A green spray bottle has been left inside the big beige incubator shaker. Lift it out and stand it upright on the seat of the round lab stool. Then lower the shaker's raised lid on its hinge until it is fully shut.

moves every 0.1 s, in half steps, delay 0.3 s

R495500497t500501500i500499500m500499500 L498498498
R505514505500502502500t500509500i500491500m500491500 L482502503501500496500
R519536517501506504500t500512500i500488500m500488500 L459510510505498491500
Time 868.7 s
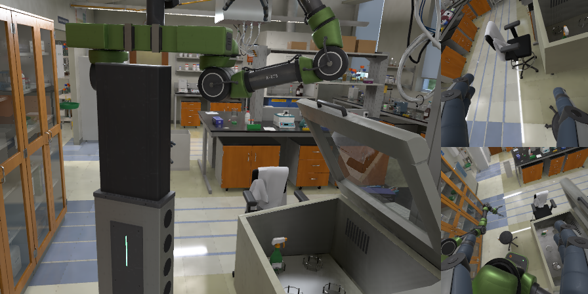C515 R521461582486565575599514506126t500425646i512574647m488574647e584502525 L435641741567565537508543410126t500575645i512426647m488426647e395598650

R535560533499510506500t500511500i500489500m500489500 L432516516508496485500
R545580546497512509500t500510499i500490499m500490499 L414518519509494482500
R553592555497514509500t500511500i500489500m500489500 L399516517511494480500
R554600561498516510500t500511500i500489500m500489500 L389510513509496480500
R554602561498518510500t500512500i500488500m500488500 L380504506509498478500
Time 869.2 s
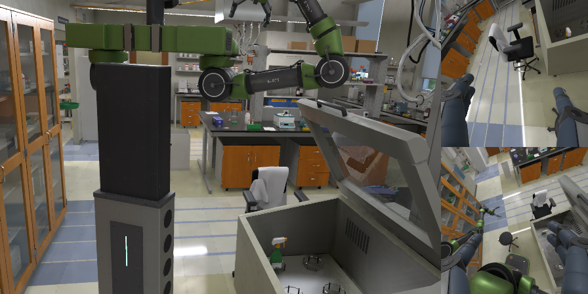C515 R525467585487564575599517503107t500437646i512561647m488561647e587508530 L428642743570560540512545411126t500575645i512426647m488426647e392597650

R554604561498518512500t500511500i500489500m500489500 L376498499507498479500
R552604561496520513500t500511500i500489500m500489500 L384494493505498481500
R550606563496520513500t500504500i500497500m500497500 L395490488502498486500
R548606565496520511500t500513498i500490499m500490499 L409486486500500488500
R549606567496520511500t500503500i500498500m500498500 L423486485500500490500
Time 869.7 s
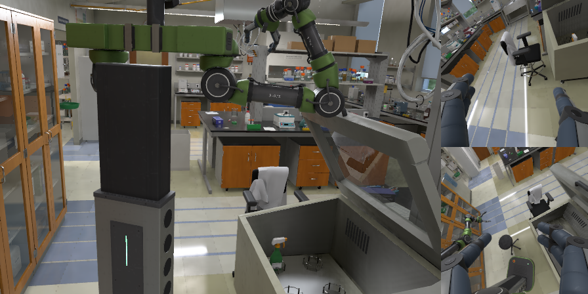C515 R538489599490565575596525491074t500454646i512545647m488545647e592534550 L404644746577546545521548415126t500575645i512426647m488426647e379594653

R549606567494522513500t500513498i500489499m500489499 L444488488501500492500
R546608566492522513500t500497500i500501500m500501500
R544608566492524513500t500497500
R542608566492524511500 L497498496
R542610566492524511500
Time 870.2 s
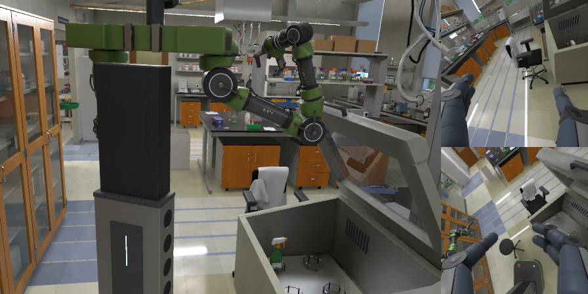C515 R549513614495567574591534476052t500466645i512535646m488535646e585563568 L387641743580539545526546415126t500575645i512426647m488426647e369588655

R540610565490524512500
R540612565490524512500
R538610565488526512500
R538612565488526512500
R536612563487526510500
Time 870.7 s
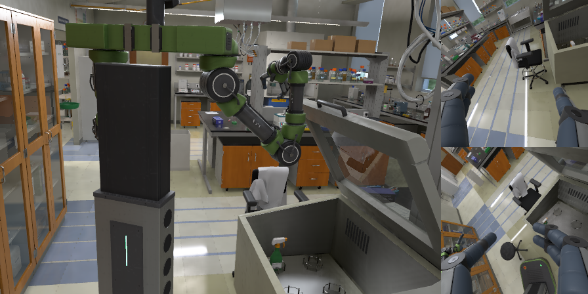C515 R558537629500572570581540458060t500461645i512538646m488538646e566587578 L386641743580539545526546415126t500575645i512426647m488426647e368588655

R536614563487524508500
R536614563485526508500
R536616563485526506500
R534616562485526506500
R534616562484526504500
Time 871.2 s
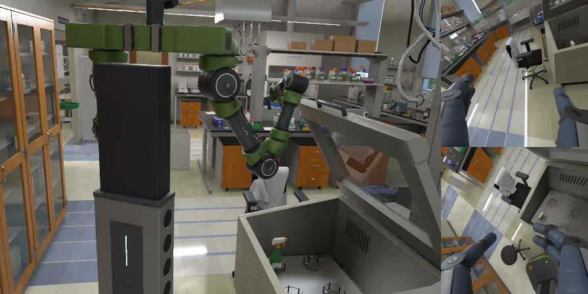C515 R566562643505579562569542441060t500461645i512538646m488538646e546602581 L386641743580539545526546415126t500575645i512426647m488426647e368588655

R534616562484526504500
R534616562484526502500
R532618562486526500500
R531618560486526500500
R529620560486526498500
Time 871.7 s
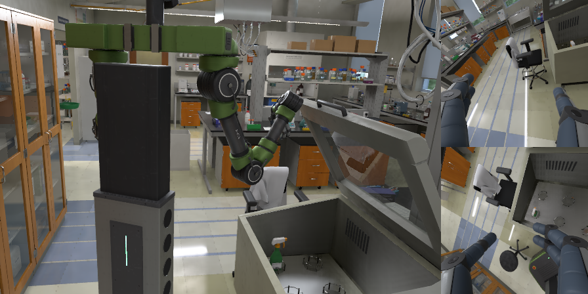C515 R573587656511586549554536424060t500461645i512538646m488538646e531610581 L386641743580539545526546415126t500575645i512426647m488426647e368588655

R529620560486526498500
R529620558485526496500
R529620558485526496500
R529620556485526496500
R527618555485526496500
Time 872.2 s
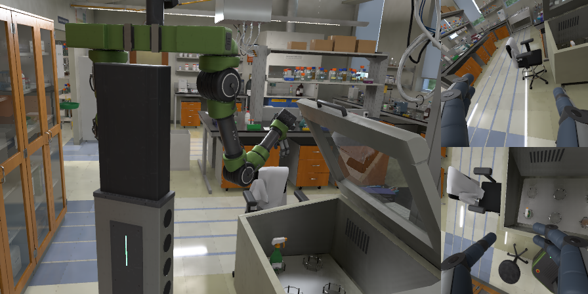C515 R579614669519592535538526411060t500461645i512538646m488538646e523612581 L386641743580539545526546415126t500575645i512426647m488426647e368588655

R526610551487524496500
R521598545489522496500
R520584539493518493500
R514558528495514495500
R508530515 L501496496
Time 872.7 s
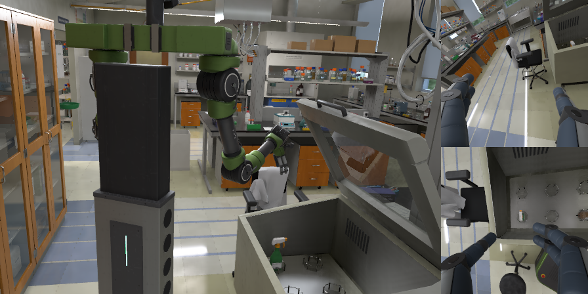C515 R584640680526595519521514403060t500461645i512538646m488538646e522611586 L386641743580539545526546415126t500575645i512426647m488426647e368588655

hold
hold
hold
hold
hold
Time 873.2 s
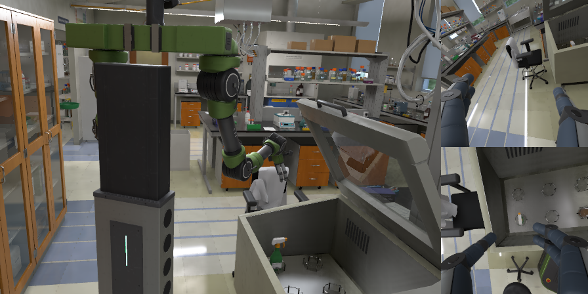C515 R586650685529595514514510402060t500461645i512538646m488538646e522610590 L386641743580539545526546415126t500575645i512426647m488426647e368588655

hold
R503498495 L501496496
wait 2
L501496496
R500498498
hold
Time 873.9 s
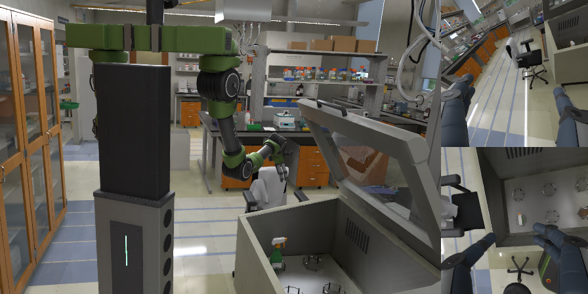C515 R587650684529594514514510402060t500461645i512538646m488538646e522610590 L386641743580539545526546415126t500575645i512426647m488426647e368588655

hold
R500504498 L502502498
R502512498e503512504 L501510496e499508506
R502524498e503524504 L501522496e499520504
R502534498e503538504 L499534496e501536504
R500544498e503546504 L500544498e499542504
R500554498e500550502 L500552498e499544506
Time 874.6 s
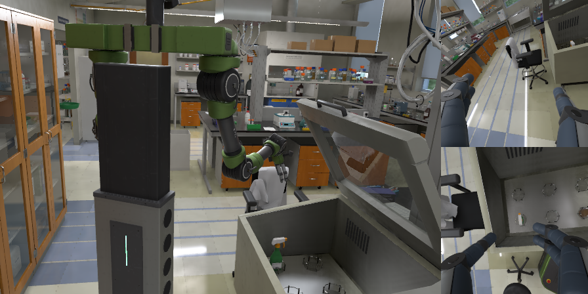C515 R587651685529594514514510402060t500461645i512538646m488538646e522610590 L387642743580538545526546415126t500575645i512426647m488426647e368589655

R500562498e500552502 L502562498e498542510
R500560498e500552502 L502558498e499544508
R499556496e502552502 L501556496e499546506
R499552496e502550502 L501550496e499548504
R501548496e503550504 L501548496e501546504
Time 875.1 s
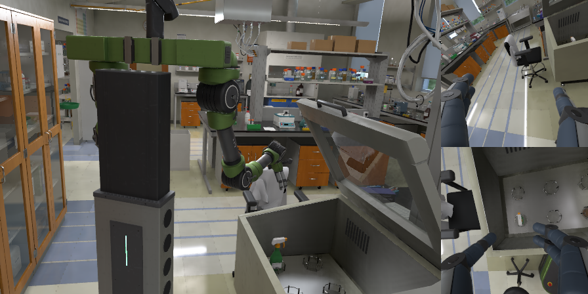C515 R587662685529594514514510402060t500461645i512538646m488538646e522620590 L386653743580538545526546415126t500575645i512426647m488426647e368598655

R502550498e503548504 L499548496e499546504
R502548498e503548504 L500546498e499546504
R500548498e503550504 L500546498e501548504
R500548498e503550504 L502548498e501548504
R500550498e503550504 L501548496e501548504
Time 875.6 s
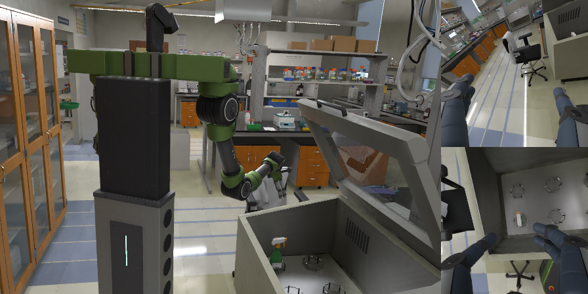C515 R587673684529595514514510402060t500461645i512538646m488538646e522631590 L386665743580538545526546415126t500575645i512426647m488426647e368609656

R500548498e503548504 L501548496e501548504
R502550498e503550504 L501550496e499546504
R502550498e503550504 L502548498e501546504
R502550498e503550504 L502546498e501548504
R500550498e503550504 L500548498e501548504
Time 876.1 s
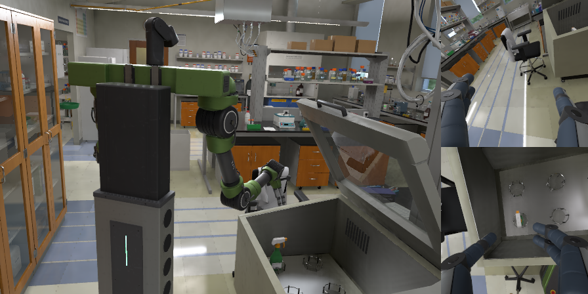C515 R587684684529595514514510402060t500461645i512538646m488538646e522642590 L386676743580539545526546415126t500575645i512426647m488426647e368620656

R500550498e500552502 L499550496e499548504
R500552498e500552502 L499552496e499548504
R500552498e502550502 L502550498e501548504
R500550498e503550504 L502548498e501548504
R500550498e503550504 L502548498e501548504
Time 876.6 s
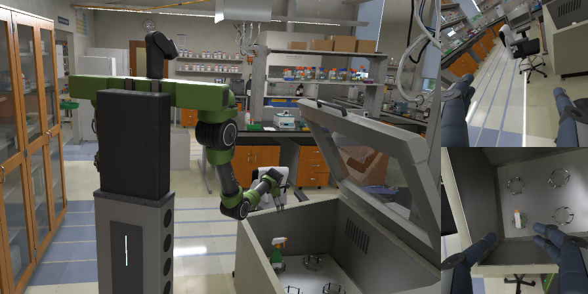C515 R587695684529595514514510402060t500461645i512538646m488538646e522653590 L386687743580538545526546415126t500575645i512426647m488426647e368631656

R502550498e503550504 L501548496e501548504
R502548498e503550504 L501548496e501548504
R502548498e502550502 L499548496e501548504
R500548498e502550502 L500546498e501548504
R500544498e503550504 L500544498e500550502
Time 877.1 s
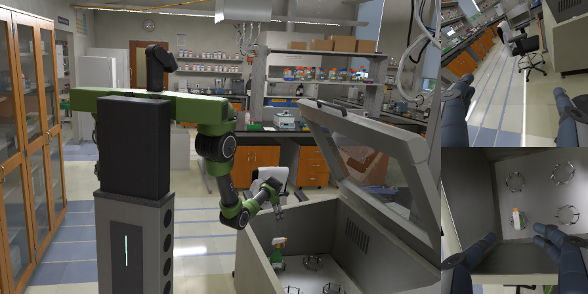C515 R587707684529595514514510402060t500461645i512538646m488538646e522664590 L387698743580539545526546415126t500575645i512426647m488426647e368642656

R500538498e503550504 L502536498e502554500
R500526498e503538504 L502526498e502540500
R500514498e503522504 Le500522502
hold
R502502498
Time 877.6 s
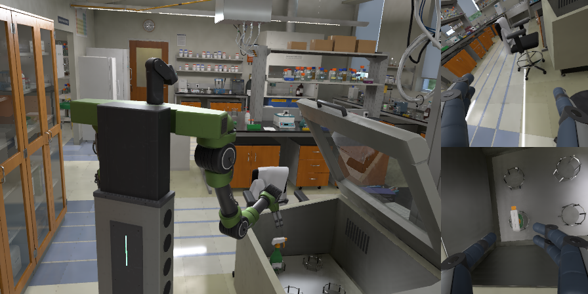C515 R587716684529595514514510402060t500461645i512538646m488538646e522675590 L386708743580539545526546415126t500575645i512426647m488426647e368653655

hold
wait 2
R500506500t500501500i500499500m500499500
R502532502t500505500i500495500m500495500
R507564507500498500500
R511594508500496500500t500505500i500495500m500495500
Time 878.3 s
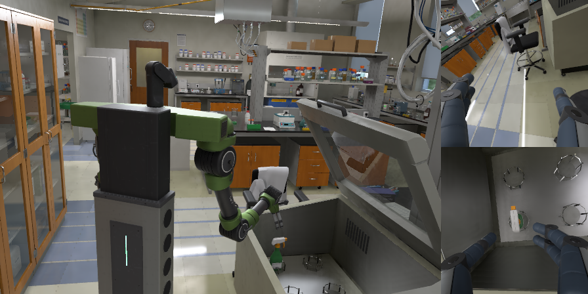C515 R587718684529595514514510402060t500461645i512538646m488538646e522678590 L386709743580539545526546415126t500575645i512426647m488426647e368656655

R514606510t500505500i500495500m500495500
R513604508t500504500i500495500m500495500
R513590506t500502500i500498500m500498500
R511572504t500510498i500492499m500492499
R509554503t500504500i500497500m500497500
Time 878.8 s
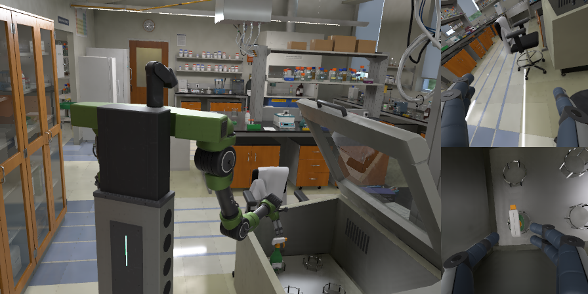C515 R588731686529595514516510402049t500467645i512533646m488533646e524677591 L386709743580539545526546415126t500575645i512426647m488426647e368656655

R504532501t500511497i500491498m500491498
R502514500t500496501i500502500m500502500
hold
Ri500504501m500504501
Ri500502501m500502501
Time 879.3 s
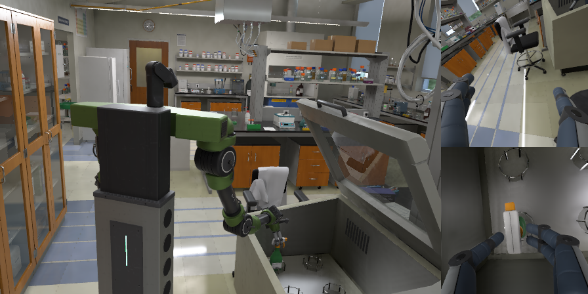C515 R590747687529595515516510402034t500475644i512526646m488526646e527674595 L387709743580539545526546415126t500575645i512426647m488426647e368657655

hold
hold
R498498498
hold
R498500498
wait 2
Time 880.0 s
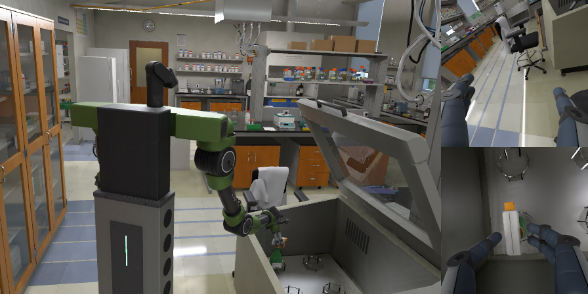C515 R590747687529594515516510402041t500470645i512529647m488529647e527674595 L387709743580539545526546415126t500575645i512426647m488426647e368657655

R500498500
hold
Rt500504500i500495500m500495500
hold
Rt500504500i500495500m500495500
Rt500504500i500495500m500495500
Rt500504500i500495500m500495500
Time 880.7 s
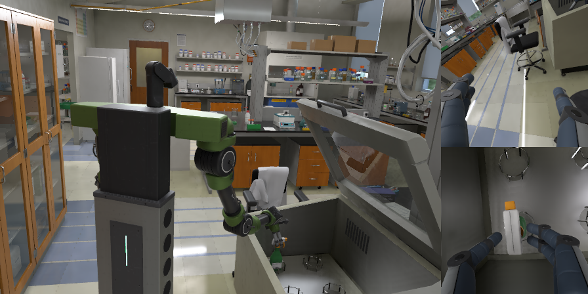C515 R590747688529594515516510402038t500472645i512527647m488527647e527674595 L386709743580539545526546415126t500575645i512426647m488426647e368656655

Rt500504500i500495500m500495500
Rt500504500i500495500m500495500
Rt500504500i500495500m500495500
Rt500504500i500495500m500498500
Rt500504500i500495500m500501500
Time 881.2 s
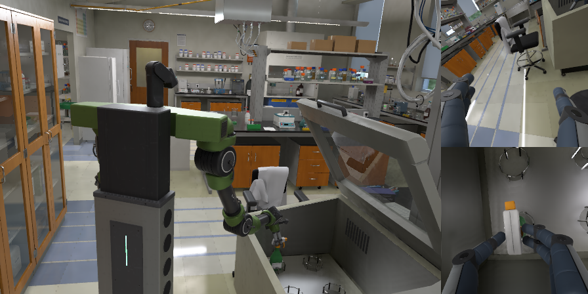C515 R590747688529594515516510402025t500478645i512519647m488519647e527674595 L386709743580539545526546415126t500575645i512426647m488426647e368656655

Rt500503499i500497499m500496499
Rt500513495i500489496m500487496
Rt500521489i500482491m500481492
Rt500524487i500480490m500480491
Rt500524488i500480491m500480491
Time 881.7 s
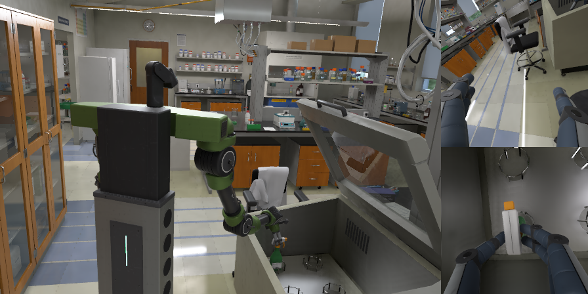C515 R590747688529595515516510402018t500481645i512516647m488517647e527674595 L386709743580539545526546415126t500575645i512426647m488426647e368656655

hold
Rt500523489
hold
hold
hold
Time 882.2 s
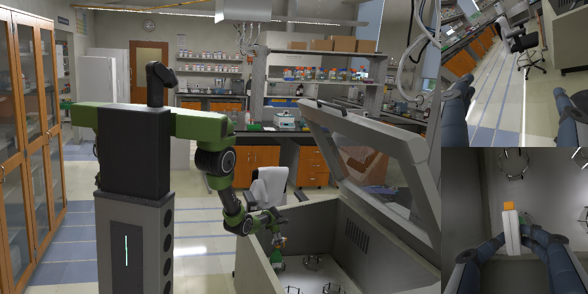C515 R590747688529595514516510402015t500483644i512515646m488516646e527674595 L387709743580539545526546415126t500575645i512426647m488426647e368657655

hold
R500496498
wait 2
R500466498
R500434498
R502396498 L499498496
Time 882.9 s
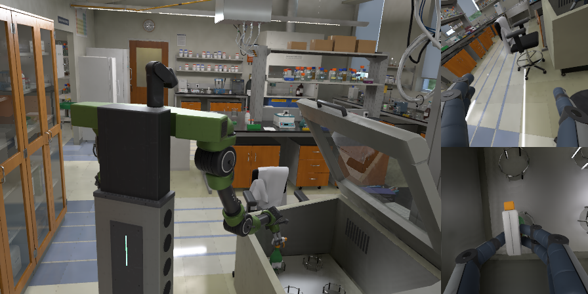C515 R590747688529595514516510402015t500483644i512515646m488516646e527674595 L387709743580539545526546415126t500575645i512426647m488426647e368657655

R499374496
R496362499498496500500
R490358502496492501500
R481358507494488499500
R473360508494484499500
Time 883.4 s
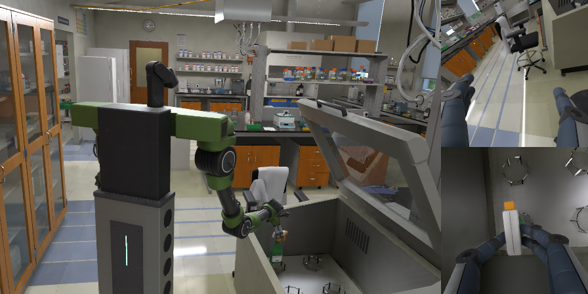C515 R590734688529595515516510402015t500483644i512515646m488516646e525676593 L387709743580539545526546415126t500575645i512426647m488426647e368657655

R463362512496480499500
R457364513498476500500
R448366514498474500500
R439370513500470500500
R427378513500468500500
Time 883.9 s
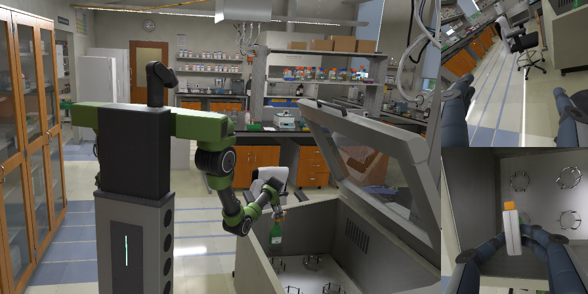C515 R586705689528595514525507403015t500483644i512515646m488516646e526674596 L387709743580539545526546415126t500575645i512426647m488426647e368657655

R415388513500466500500
R401404511500464500500
R388420509500462500500
R376444507500460500500
R367464506500460502500t500522490i500479491
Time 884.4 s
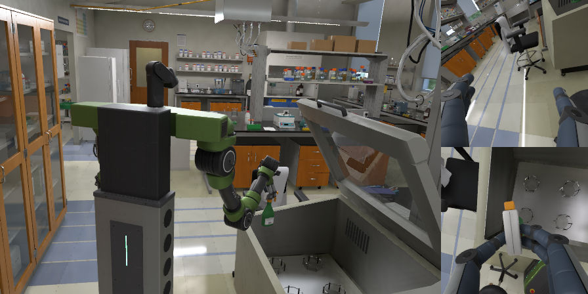C515 R573679692525595520545506411015t500483644i512515646m488516646e527671602 L386709743580539545526546415126t500575645i512426647m488426647e368657655

R363484503500460502500
R363496501500460502500
R364506498500462500500
R364512496500464500500
R366520494500464500500
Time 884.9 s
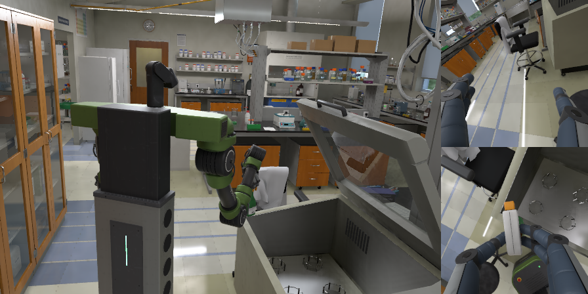C515 R546668695519595526569506427015t500483644i512515646m488516646e521671606 L386709743580539545526546415126t500575645i512426647m488426647e368657655

R366524494500464502500
R368528494500466502500
R368528494500466502500
R369530492500466502500
R369532490500466502500
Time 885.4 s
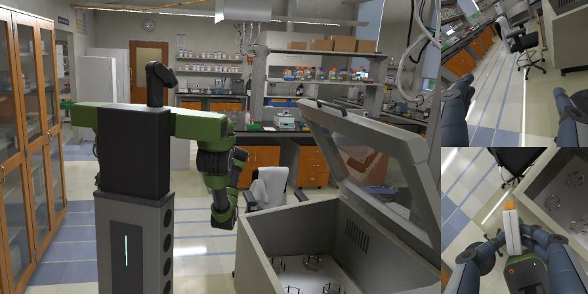C515 R517672695511595530586506449015t500483644i512515646m488516646e510674604 L386709743580539545526546415126t500575645i512426647m488426647e368657655

R371534487500466502500
R371534487500468500500
R371536487500468500500
R370536485500468502500
R372540485502468502500
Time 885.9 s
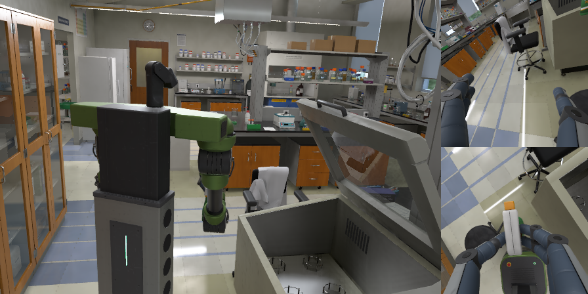C515 R488680694503595531596506472015t500483644i512515646m488516646e501677600 L386709743580539545526546415126t500575645i512426647m488426647e368657655

R372540483502468502500
R374542483500468502500
R374542483500468502500
R376546482500468502500
R376548481500470500500i500478489m500480491
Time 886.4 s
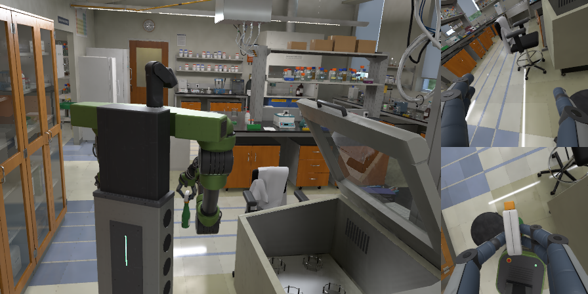C515 R460689692496595532600506495015t500483644i512515647m488516646e493677598 L386709743580539545526546415126t500575645i512426647m488426647e368657655

R378552480500470500500
R380554480502470502500
R384562481502470502500
R390570480502472500500
R400580481502474498500
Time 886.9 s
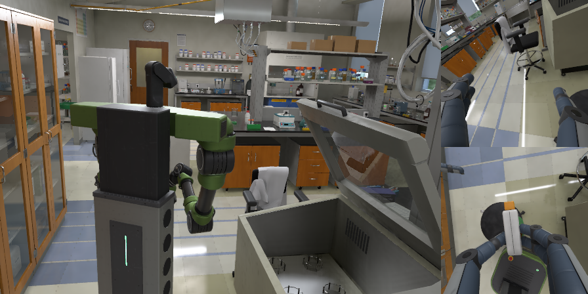C515 R432700689489595529598506518015t500483644i512515646m488516646e484676599 L386709743580539545526546415126t500575645i512426647m488426647e368657655

R412590483503478495500
R437594487503484495500
R462592492503490495500
R485580496
R500564498
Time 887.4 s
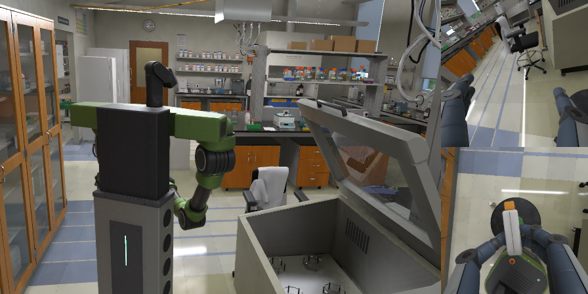C515 R409717685484595527592504538015t500483644i512515646m488516646e476673601 L386709743580539545526546415126t500575645i512426647m488426647e368657655

R504538497
R504516497
hold
hold
hold
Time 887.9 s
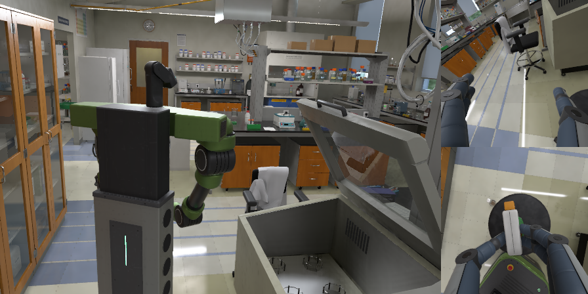C515 R404734684485595528591502542015t500483644i512515646m488516646e472671603 L386709743580539545526546415126t500575645i512426647m488426647e368657655

hold
R502498498
R502502498
R502508498
R502508498
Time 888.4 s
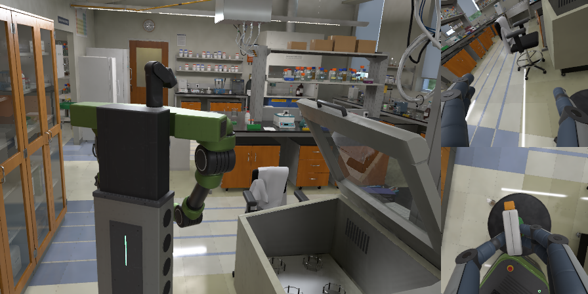C515 R404735684485595528591502542015t500483644i512515646m488516646e473671603 L386709743580538545526546415126t500575645i512426647m488426647e368657655

R502508498
R502508498
R502508498
R502508498
R502508498
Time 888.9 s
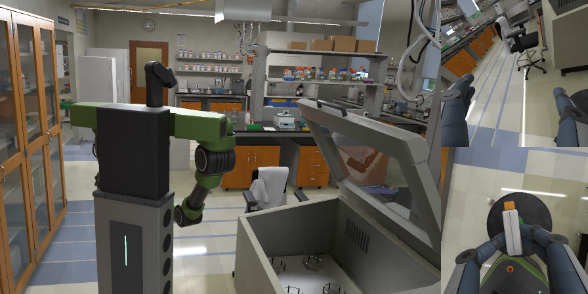C515 R404738684485595528591502542015t500483644i512515646m488516646e472671603 L386709743580539545526546415126t500575645i512426647m488426647e368657655

R502508498
R500508498
R502510498
R501512496
R502494498
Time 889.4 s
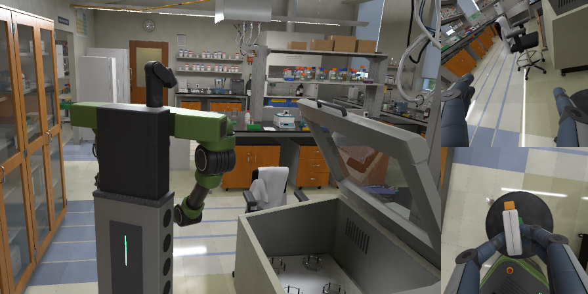C515 R404741684485595528591502542015t500483644i512515646m488516646e472670603 L386709743580539545526546415126t500575645i512426647m488426647e368657655

hold
R502494498
hold
hold
hold
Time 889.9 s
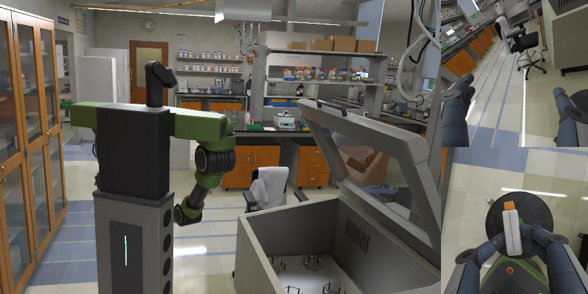C515 R404741685485595528591502542015t500483644i512514646m488515646e472670604 L386709743580539545526546415126t500575645i512426647m488426647e368657655

R502498498t500513495i500486494m500487495
Rt500502499i500498499m500498499
Rt500499500i500501500m500501500
Rt500498500i500502500m500503500
Rt500497500i500503500m500503500
Rt500494500i500508500m500507500
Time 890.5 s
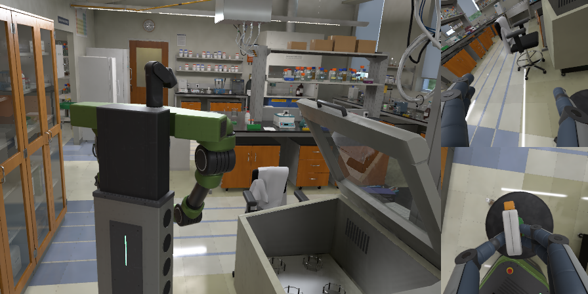C515 R404741685485595528591502542017t500482644i512515646m488516646e472670604 L386709743580538545526546415126t500575645i512426647m488426647e368657655

Rt500487501i500514500m500512500
Rt500490501i500512500m500511500
Rt500493501m500510500
Rm500504500
Rm500501500
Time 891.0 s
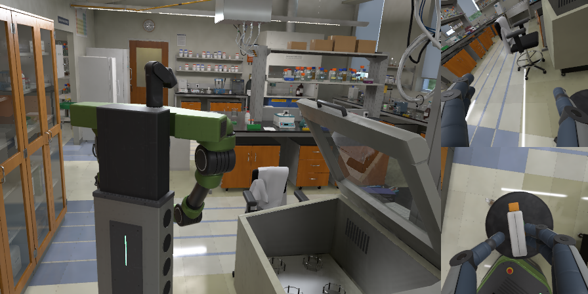C515 R404741685485595528591502542036t500473645i512526647m488526647e472670604 L386709743580538545526546415126t500575645i512426647m488426647e368657655

hold
hold
hold
hold
hold
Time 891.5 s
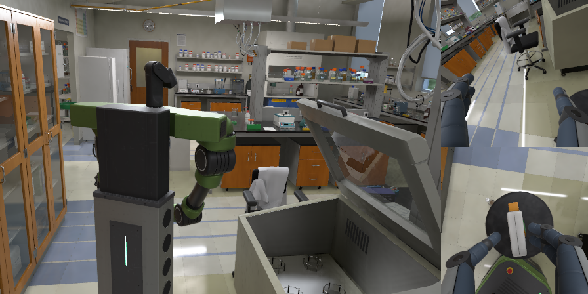C515 R404741685485595528591502542046t500469645i512531647m488532647e472670604 L386709743580538545526546415126t500575645i512426647m488426647e368657655

R502500498
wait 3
R503466493
R506434489
R512402484498500502500
R517386479497500505500
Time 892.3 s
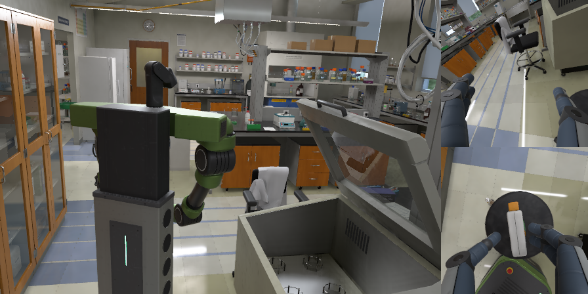C515 R404741684485595528591502542046t500469645i512531647m488531647e472670604 L386709743580538545526546415126t500575645i512426647m488426647e368657655

R525376476493500509500
R530370473490498512500
R536368470486496516500
R538368468485494519500
R541370463481494521500
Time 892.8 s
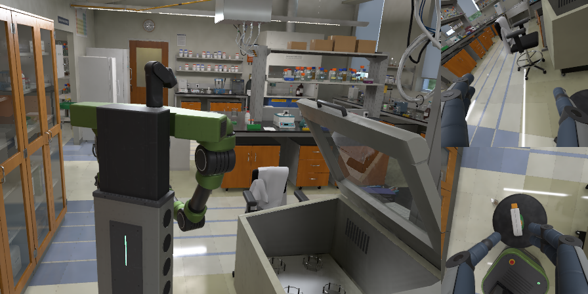C515 R407719681482595526591506542046t500469645i512531647m488531647e475674599 L386709743580538545526546415126t500575645i512426647m488426647e368657655

R545372461479492523500
R548372458478490528500
R550374458478490530500
R552376456476488530500
R554378453476488530500
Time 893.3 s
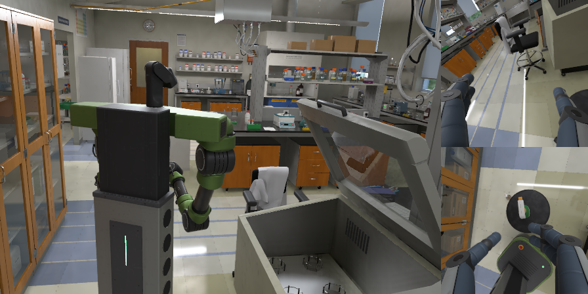C515 R415691673467593513587525544046t500469645i512531647m488531647e480675600 L386709743580538545526546415126t500575645i512426647m488426647e368657655

R556380453474486530500
R558382453474484530500
R562382452474482530500
R563384452476480530500
R566384454476480530500
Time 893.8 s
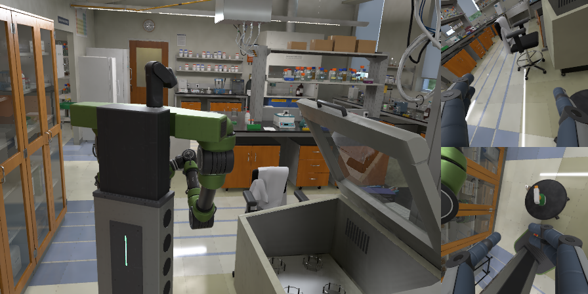C515 R425665664447584495575550544046t500469645i512531647m488531647e486674604 L386709743580538545526546415126t500575645i512426647m488426647e368657655

R570386453476478528500
R572388455478474526500
R576392454477470524500
R580394455479468523500
R582396457481466521500
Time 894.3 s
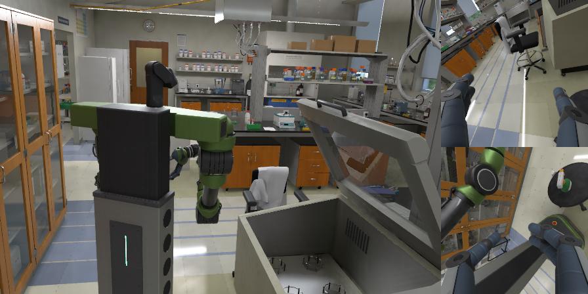C515 R439640653433569473555571543046t500469645i512531647m488531647e493671610 L386709743580538545526546415126t500575645i512426647m488426647e368657655

R587398460483462519500
R591400462484460517500
R596404463486456516500
R598406467488456516500
R599410471492454513500
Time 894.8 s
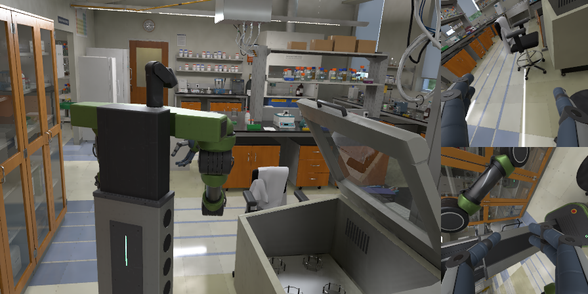C515 R456618644433553448533584543046t500469645i512531647m488531647e499665618 L386709743580538545526546415126t500575645i512426647m488426647e368657655

R599414475494452511500
R600420479496450511500
R599424483498450510500
R599428487500450510500
R600432491501450508500
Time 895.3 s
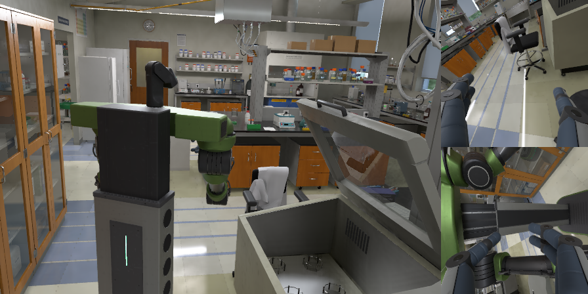C515 R477599637449543426510589545046t500469645i512531647m488531647e503656628 L386709743580538545526546415126t500575645i512426647m488426647e368657655

R598436495503450508500
R599438499505452507500
R597442501507452507500
R598444505509452507500
R598446507509450507500
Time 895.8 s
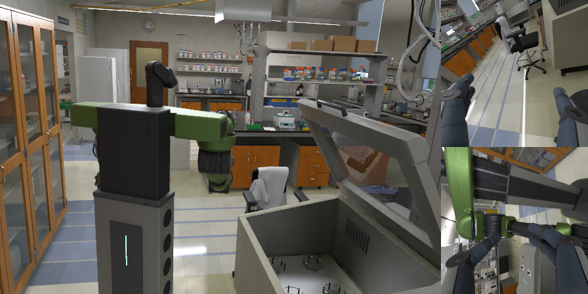C515 R498584634475542413488588546046t500469645i512531647m488531647e506645636 L386709743580538545526546415126t500575645i512426647m488426647e368657655

R597446510511450506500
R597448512511450506500
R597448512511452504500
R599450513511452504500
R597452516513452504500
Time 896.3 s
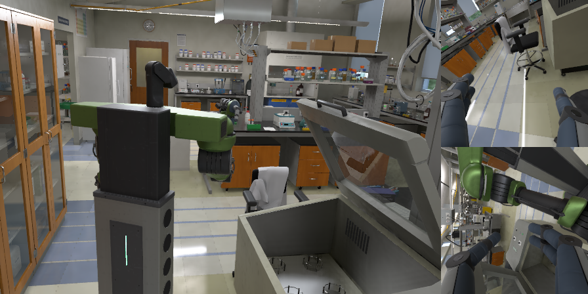C515 R520573636504548412468584544046t500469645i512531647m488531647e507633643 L386709743580538545526546415126t500575645i512426647m488426647e368657655

R593454516513454506500
R587456515513458504500
R575460515511462504500
R563468513509468503500
R541480506
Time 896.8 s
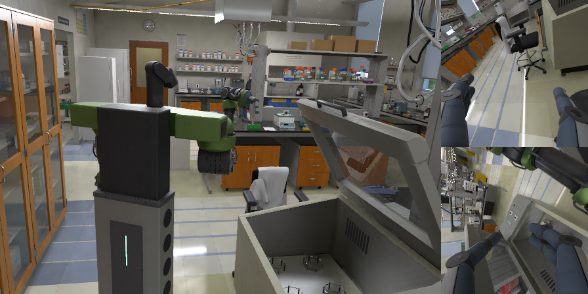C515 R541564640530557423450578538046t500469645i512531647m488531647e510622647 L386709743580538545526546415126t500575645i512426647m488426647e368657655

R520490501502490500500
hold
hold
hold
hold
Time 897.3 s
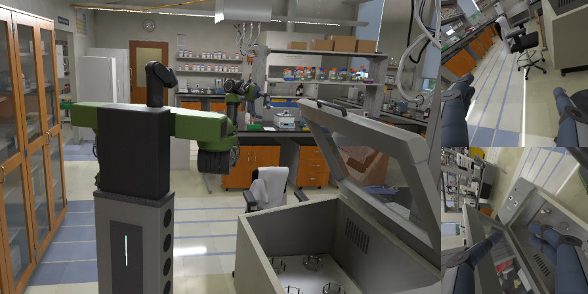C515 R551559642541561432443575533046t500469645i512531647m488531647e513615649 L386709743580538545526546415126t500575645i512426647m488426647e368657655

hold
R503500495
R503500493
hold
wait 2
R522490501502490502500
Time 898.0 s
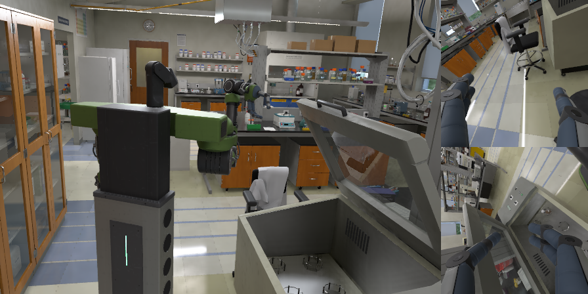C515 R551559642542561432443575532046t500469645i512531647m488531647e512616649 L386709743580538545526546415126t500575645i512426647m488426647e368657655

R544480508506480501500
R567468512510468502500
R579462516512462502500
R590458519515456504500
R594456522514454502500
R596454522516454502500
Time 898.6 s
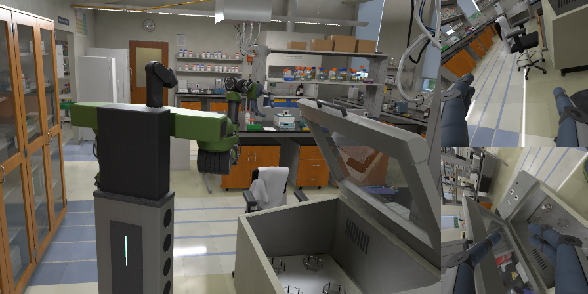C515 R557556644547563438439574529046t500469645i512531647m488531647e514613649 L386709743580538545526546415126t500575645i512426647m488426647e368657655

R596452522516452502500
R596452522516452502500
R596452522514452500500
R596454522514452500500
R594454522514452500500
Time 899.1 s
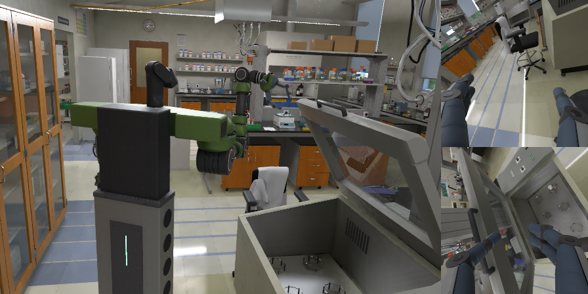C515 R577547649562570463430570516046t500469645i512531647m488531647e524603649 L386709743580538545526546415126t500575645i512426647m488426647e368657655

R590458519514454500500
R584460518514458498500
R573466513512462498500
R558472509510468498500
R537482504
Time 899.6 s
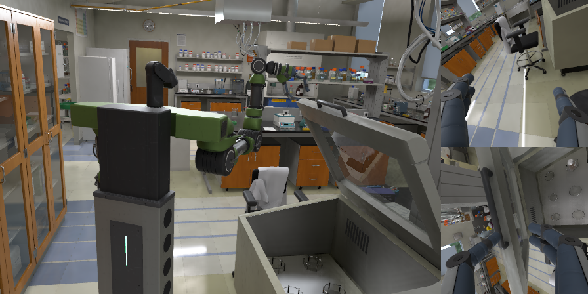C515 R597538655569572493427569498046t500469645i512531647m488531647e539593644 L386709743580538545526546415126t500575645i512426647m488426647e368657655

R516490502504490499500
R504496499
hold
hold
R520518501t500503500i500496500m500496500
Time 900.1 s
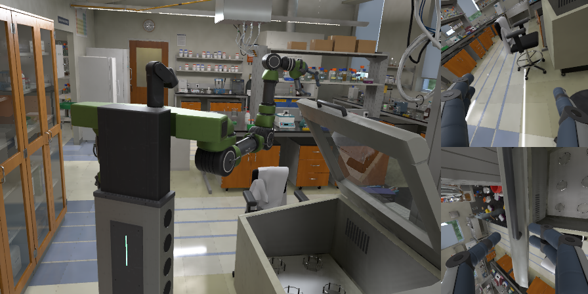C515 R608532658569572511429570488046t500469645i512531647m488531647e550589638 L387709743580539545526546415126t500575645i512426647m488426647e368657655

R541536504502500500500t500504499i500497499m500497499
R560554507t500512497i500490498m500491498
R564560508t500503500i500497500m500497500
R558558507t500509498i500492499m500492499
R548550507t500495502i500503501m500502501
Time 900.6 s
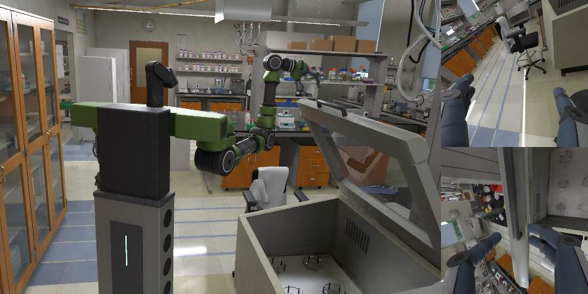C515 R611535659569572512430570488042t500470645i512529647m488529646e551591637 L386709743580538545526546415126t500575645i512426647m488426647e368657655

R537538504
R529528504
R518518501
hold
hold
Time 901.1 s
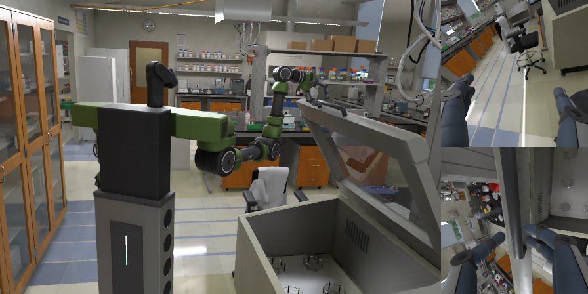C515 R622546661569572512429570488034t500474645i512525646m488525646e557601633 L386709743580539545526546415126t500575645i512426647m488426647e368657655

hold
hold
hold
hold
R498498498
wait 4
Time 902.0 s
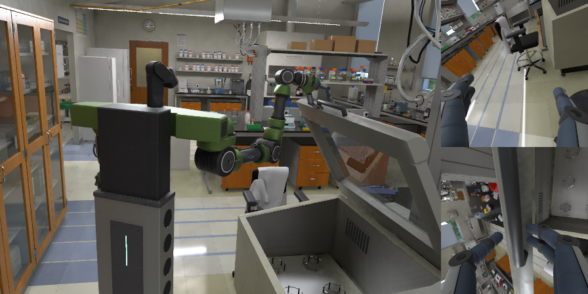C515 R625549662569572512429570488038t500472646i512527646m488527646e558602632 L386709743580539545526546415126t500575645i512426647m488426647e368657655

Rt500509500i500492500m500492500
Rt500513500i500488500m500489500
Rt500513500i500488500m500488500
Rt500506500i500489500m500489500
Rt500506500i500500499m500501500
R501498496t500504498i500496498m500497498
Rt500511495i500492496m500492496
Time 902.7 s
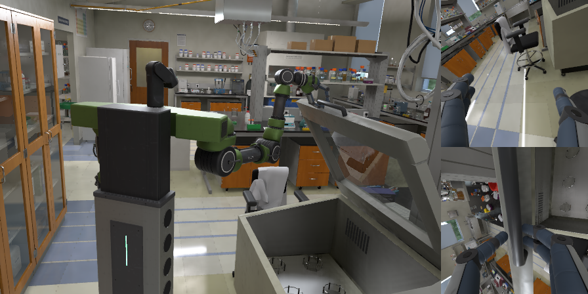C515 R624549662569572512429570488019t500483646i512518647m488519647e557602632 L386709743580539545526546415126t500575645i512426647m488426647e368657655

Rt500516492i500486495m500486495
Ri500486495m500486495
Ri500486495
hold
hold
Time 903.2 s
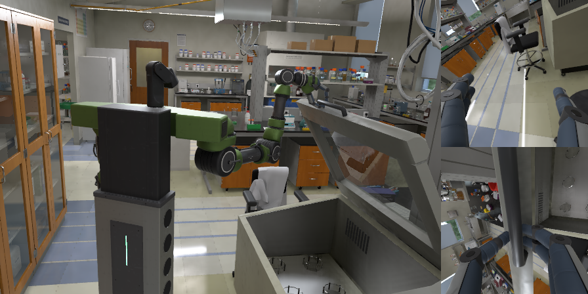C515 R625549662569572512429570488013t500487645i512517646m488517646e557602632 L387709743580539545526546415126t500575645i512426647m488426647e368657655

hold
hold
R497494494
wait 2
R480506491
R466518489502500498500
R447534486501500496500
R435544484501500496500i500491497m500491497
R425554483501500494500
R418564482501500494500t500518492
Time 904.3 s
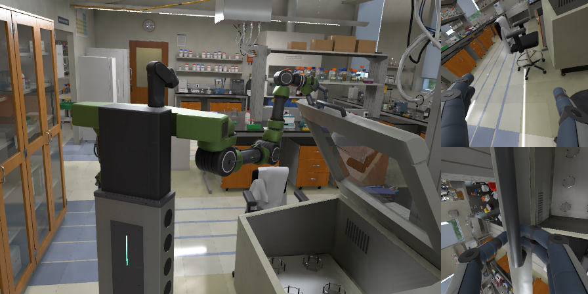C515 R622550662569571513430571488012t500485645i512514646m488514646e557604632 L387709743580539545526546415126t500575645i512426647m488426647e368657655

R410578481499502494500
R404588478499502494500
R400598479499502494500
R402604479501500494500
R404608480501500494500
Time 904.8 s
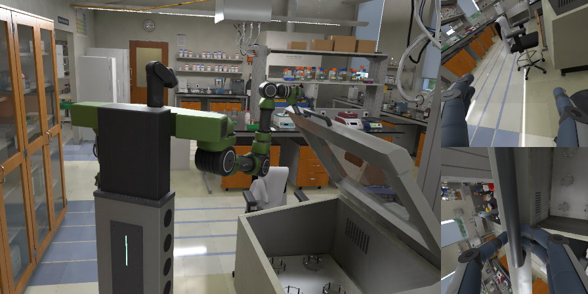C515 R606562659574566514435575489012t500485645i512514646m488514646e547620635 L386709743580539545526546415126t500575645i512426647m488426647e368657655

R408610480501500492500
R412612481501502492500
R416614482501502492500t500514494i500490496m500490496
R418616482501500492500
R420618482501500492500t500511496i500490496m500489496
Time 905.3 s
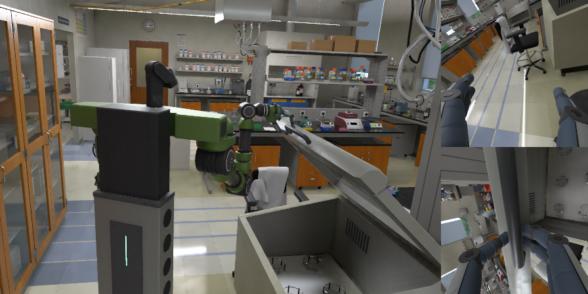C515 R585582655578561514440579490010t500487644i512514646m488514646e528644631 L386709743580538545526546415126t500575645i512426647m488426647e368657655

R421618484501500492500
R425618485501502492500t500510496m500492497
R431618484501500492500t500511496i500492497m500492497
R435620486501500492500
R437622487503500491500
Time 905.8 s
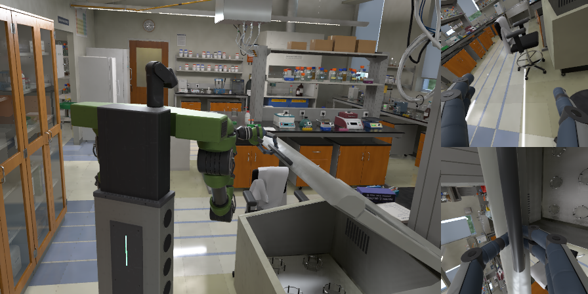C515 R568607652582555515446583491002t500491643i512510645m488511645e509669613 L386709743580539545526546415126t500575645i512426647m488426647e368657655

R442624489503500491500i500491497m500491497
R446626490503500491500
R450628489501500492500i500490496m500490496
R454630491501500492500
R458632492501500492500
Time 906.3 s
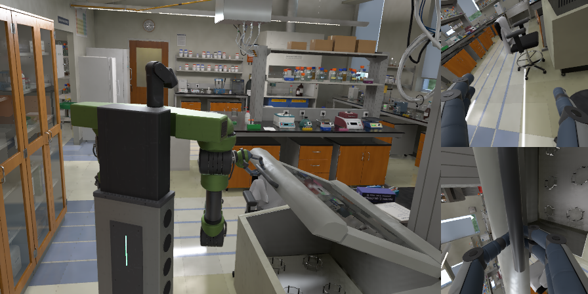C515 R555634650586549516452587492001t500493643i512511645m488511645e499683583 L386709743580539545526546415126t500575645i512426647m488426647e368657655

R463632494503502491500
R465634495503502491500i500490496m500489496
R471634496503500491500
R473636496501500492500
R479636497501500492500m500490495
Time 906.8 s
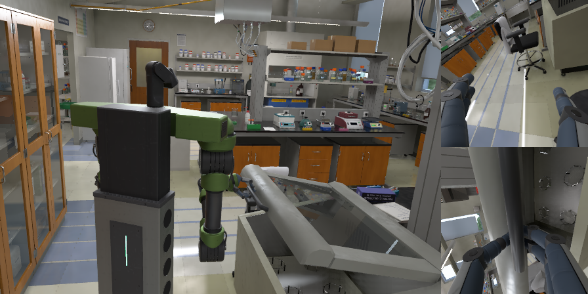C515 R546662648589542516459591493000t500493643i512510645m488510645e499686560 L386709743580539545526546415126t500575645i512426647m488426647e368656655

R482636499501502494500t500510496i500490496
R488632500503500493500m500490495
R490624500503500493500
R494610501501500494500
R496594501501502496500
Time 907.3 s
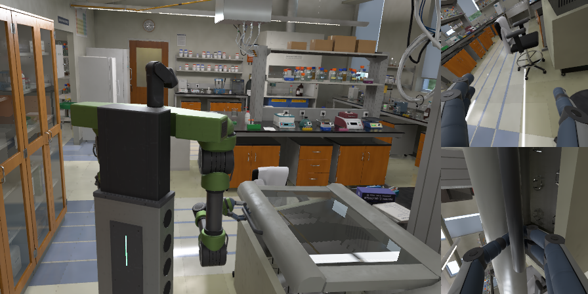C515 R542691648592535516465594494000t500493643i512509645m488509645e500686553 L387709743580539545526546415126t500575645i512426647m488426647e368656655

R496578503502502498500
R496566503502502498500
R496554503500500498500
R496546503
R496538503500500500500
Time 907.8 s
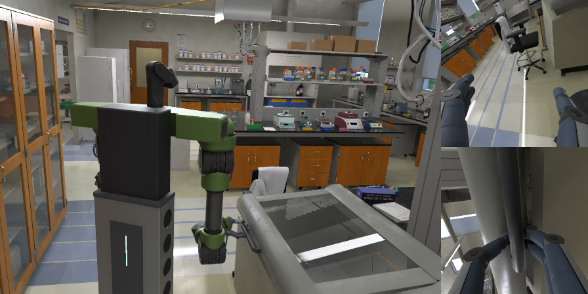C515 R543713648594530517471595495000t500493643i512508645m488509645e500686556 L387709743580539545526546415126t500575645i512426647m488426647e368656655

R494532503
R494526503502502500500 L500498498
R494522503
R494518503500500500500
R494516501500500500500
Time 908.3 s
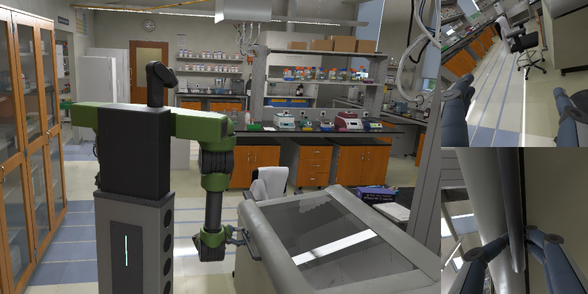C515 R544723648595528517472596495000t500493643i512508645m488508645e499686561 L387709743580539545526546415126t500575645i512426647m488426647e368656655

R492514503
R494514501
R494512503t500513493i500494497m500494497
hold
hold
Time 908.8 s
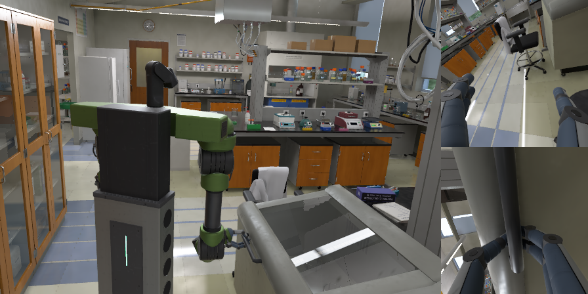C515 R544726648595526517474596496000t500491644i512505644m488505644e498686563 L386709743580538545526546415126t500575645i512426647m488426647e368656655

R494506501
Ri500497498m500497498
Rt500512495i500498499m500498499
R492504501t500504499i500499500m500499500
R490502502t500499500i500501500m500501500
R490498500t500499500i500502500m500502500
R490496500t500499499i500504500m500503500
R490494500t500499499i500504500m500504500
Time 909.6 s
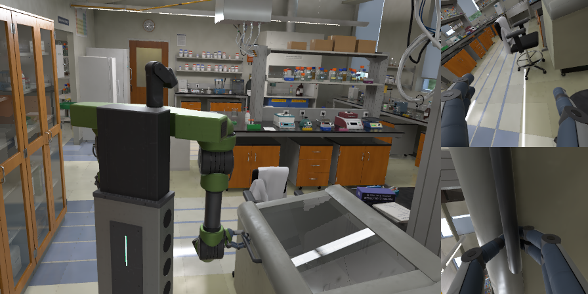C515 R544727648595527517473596496000t500489645i512503644m488504644e498686564 L386709743580538545526546415126t500575645i512426647m488426647e368656655

R488492500t500490499i500518501m500517501
R484492498t500486499i500523501m500523501
R477490497t500485499i500521501m500521501
R463486494t500494500i500509501m500509501
R446478490t500501500m500501501 L502498498
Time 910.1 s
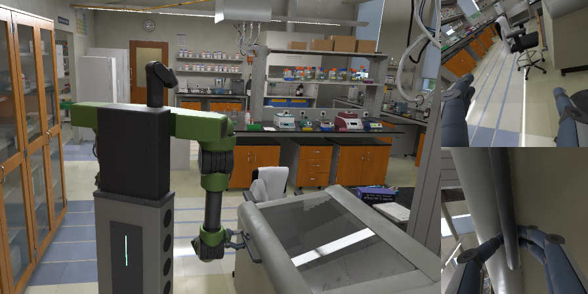C515 R542727648595527517473596496013t500481646i512510645m488511645e498686563 L386709743580539545526546415126t500575645i512426647m488426647e368657655

R425466485i500498501
R414456483
R418452482
R433456484
R458470488
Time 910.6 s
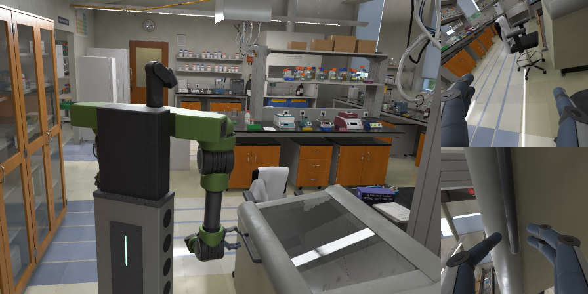C515 R533723647595527517473596496040t500471645i512528646m488528646e498686563 L386709743580538545526546415126t500575645i512426647m488426647e368656655

hold
hold
hold
hold
hold
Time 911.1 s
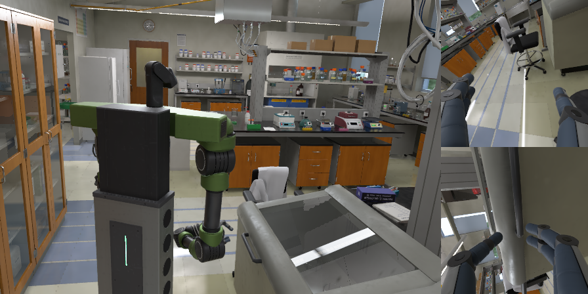C515 R520715644595527517473596496038t500472645i512527647m488527647e498686562 L386709743580538545526546415126t500575645i512426647m488426647e368656655

R502500500
R504502501
hold
hold
hold
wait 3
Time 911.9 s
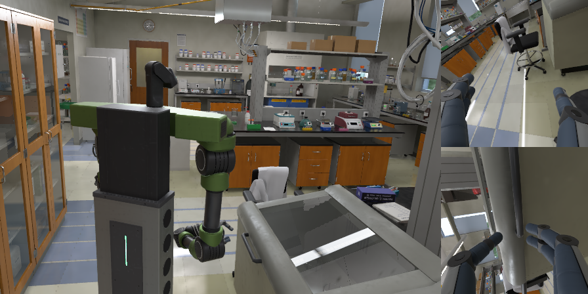C515 R520716644595527517473596496038t500472645i512527647m488527647e497686562 L386709743580538545526546415126t500575645i512426647m488426647e368656655

hold
hold
hold
hold
hold
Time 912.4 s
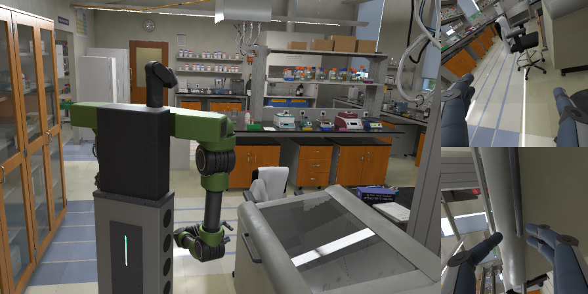C515 R520716645595527517473596496038t500472645i512527647m488527647e497686562 L386709743580538545526546415126t500575645i512426647m488426647e368656655

hold
hold
hold
hold
hold
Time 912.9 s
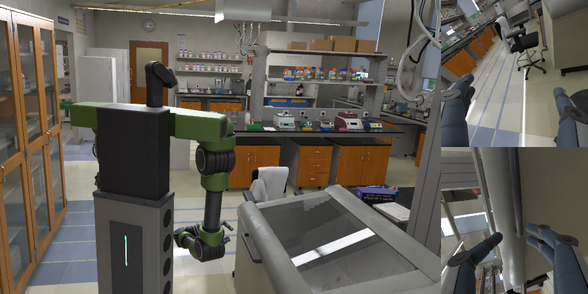C515 R520716645595527517473596496038t500472645i512527647m488527647e497686562 L386709743580538545526546415126t500575645i512426647m488426647e368656655

done
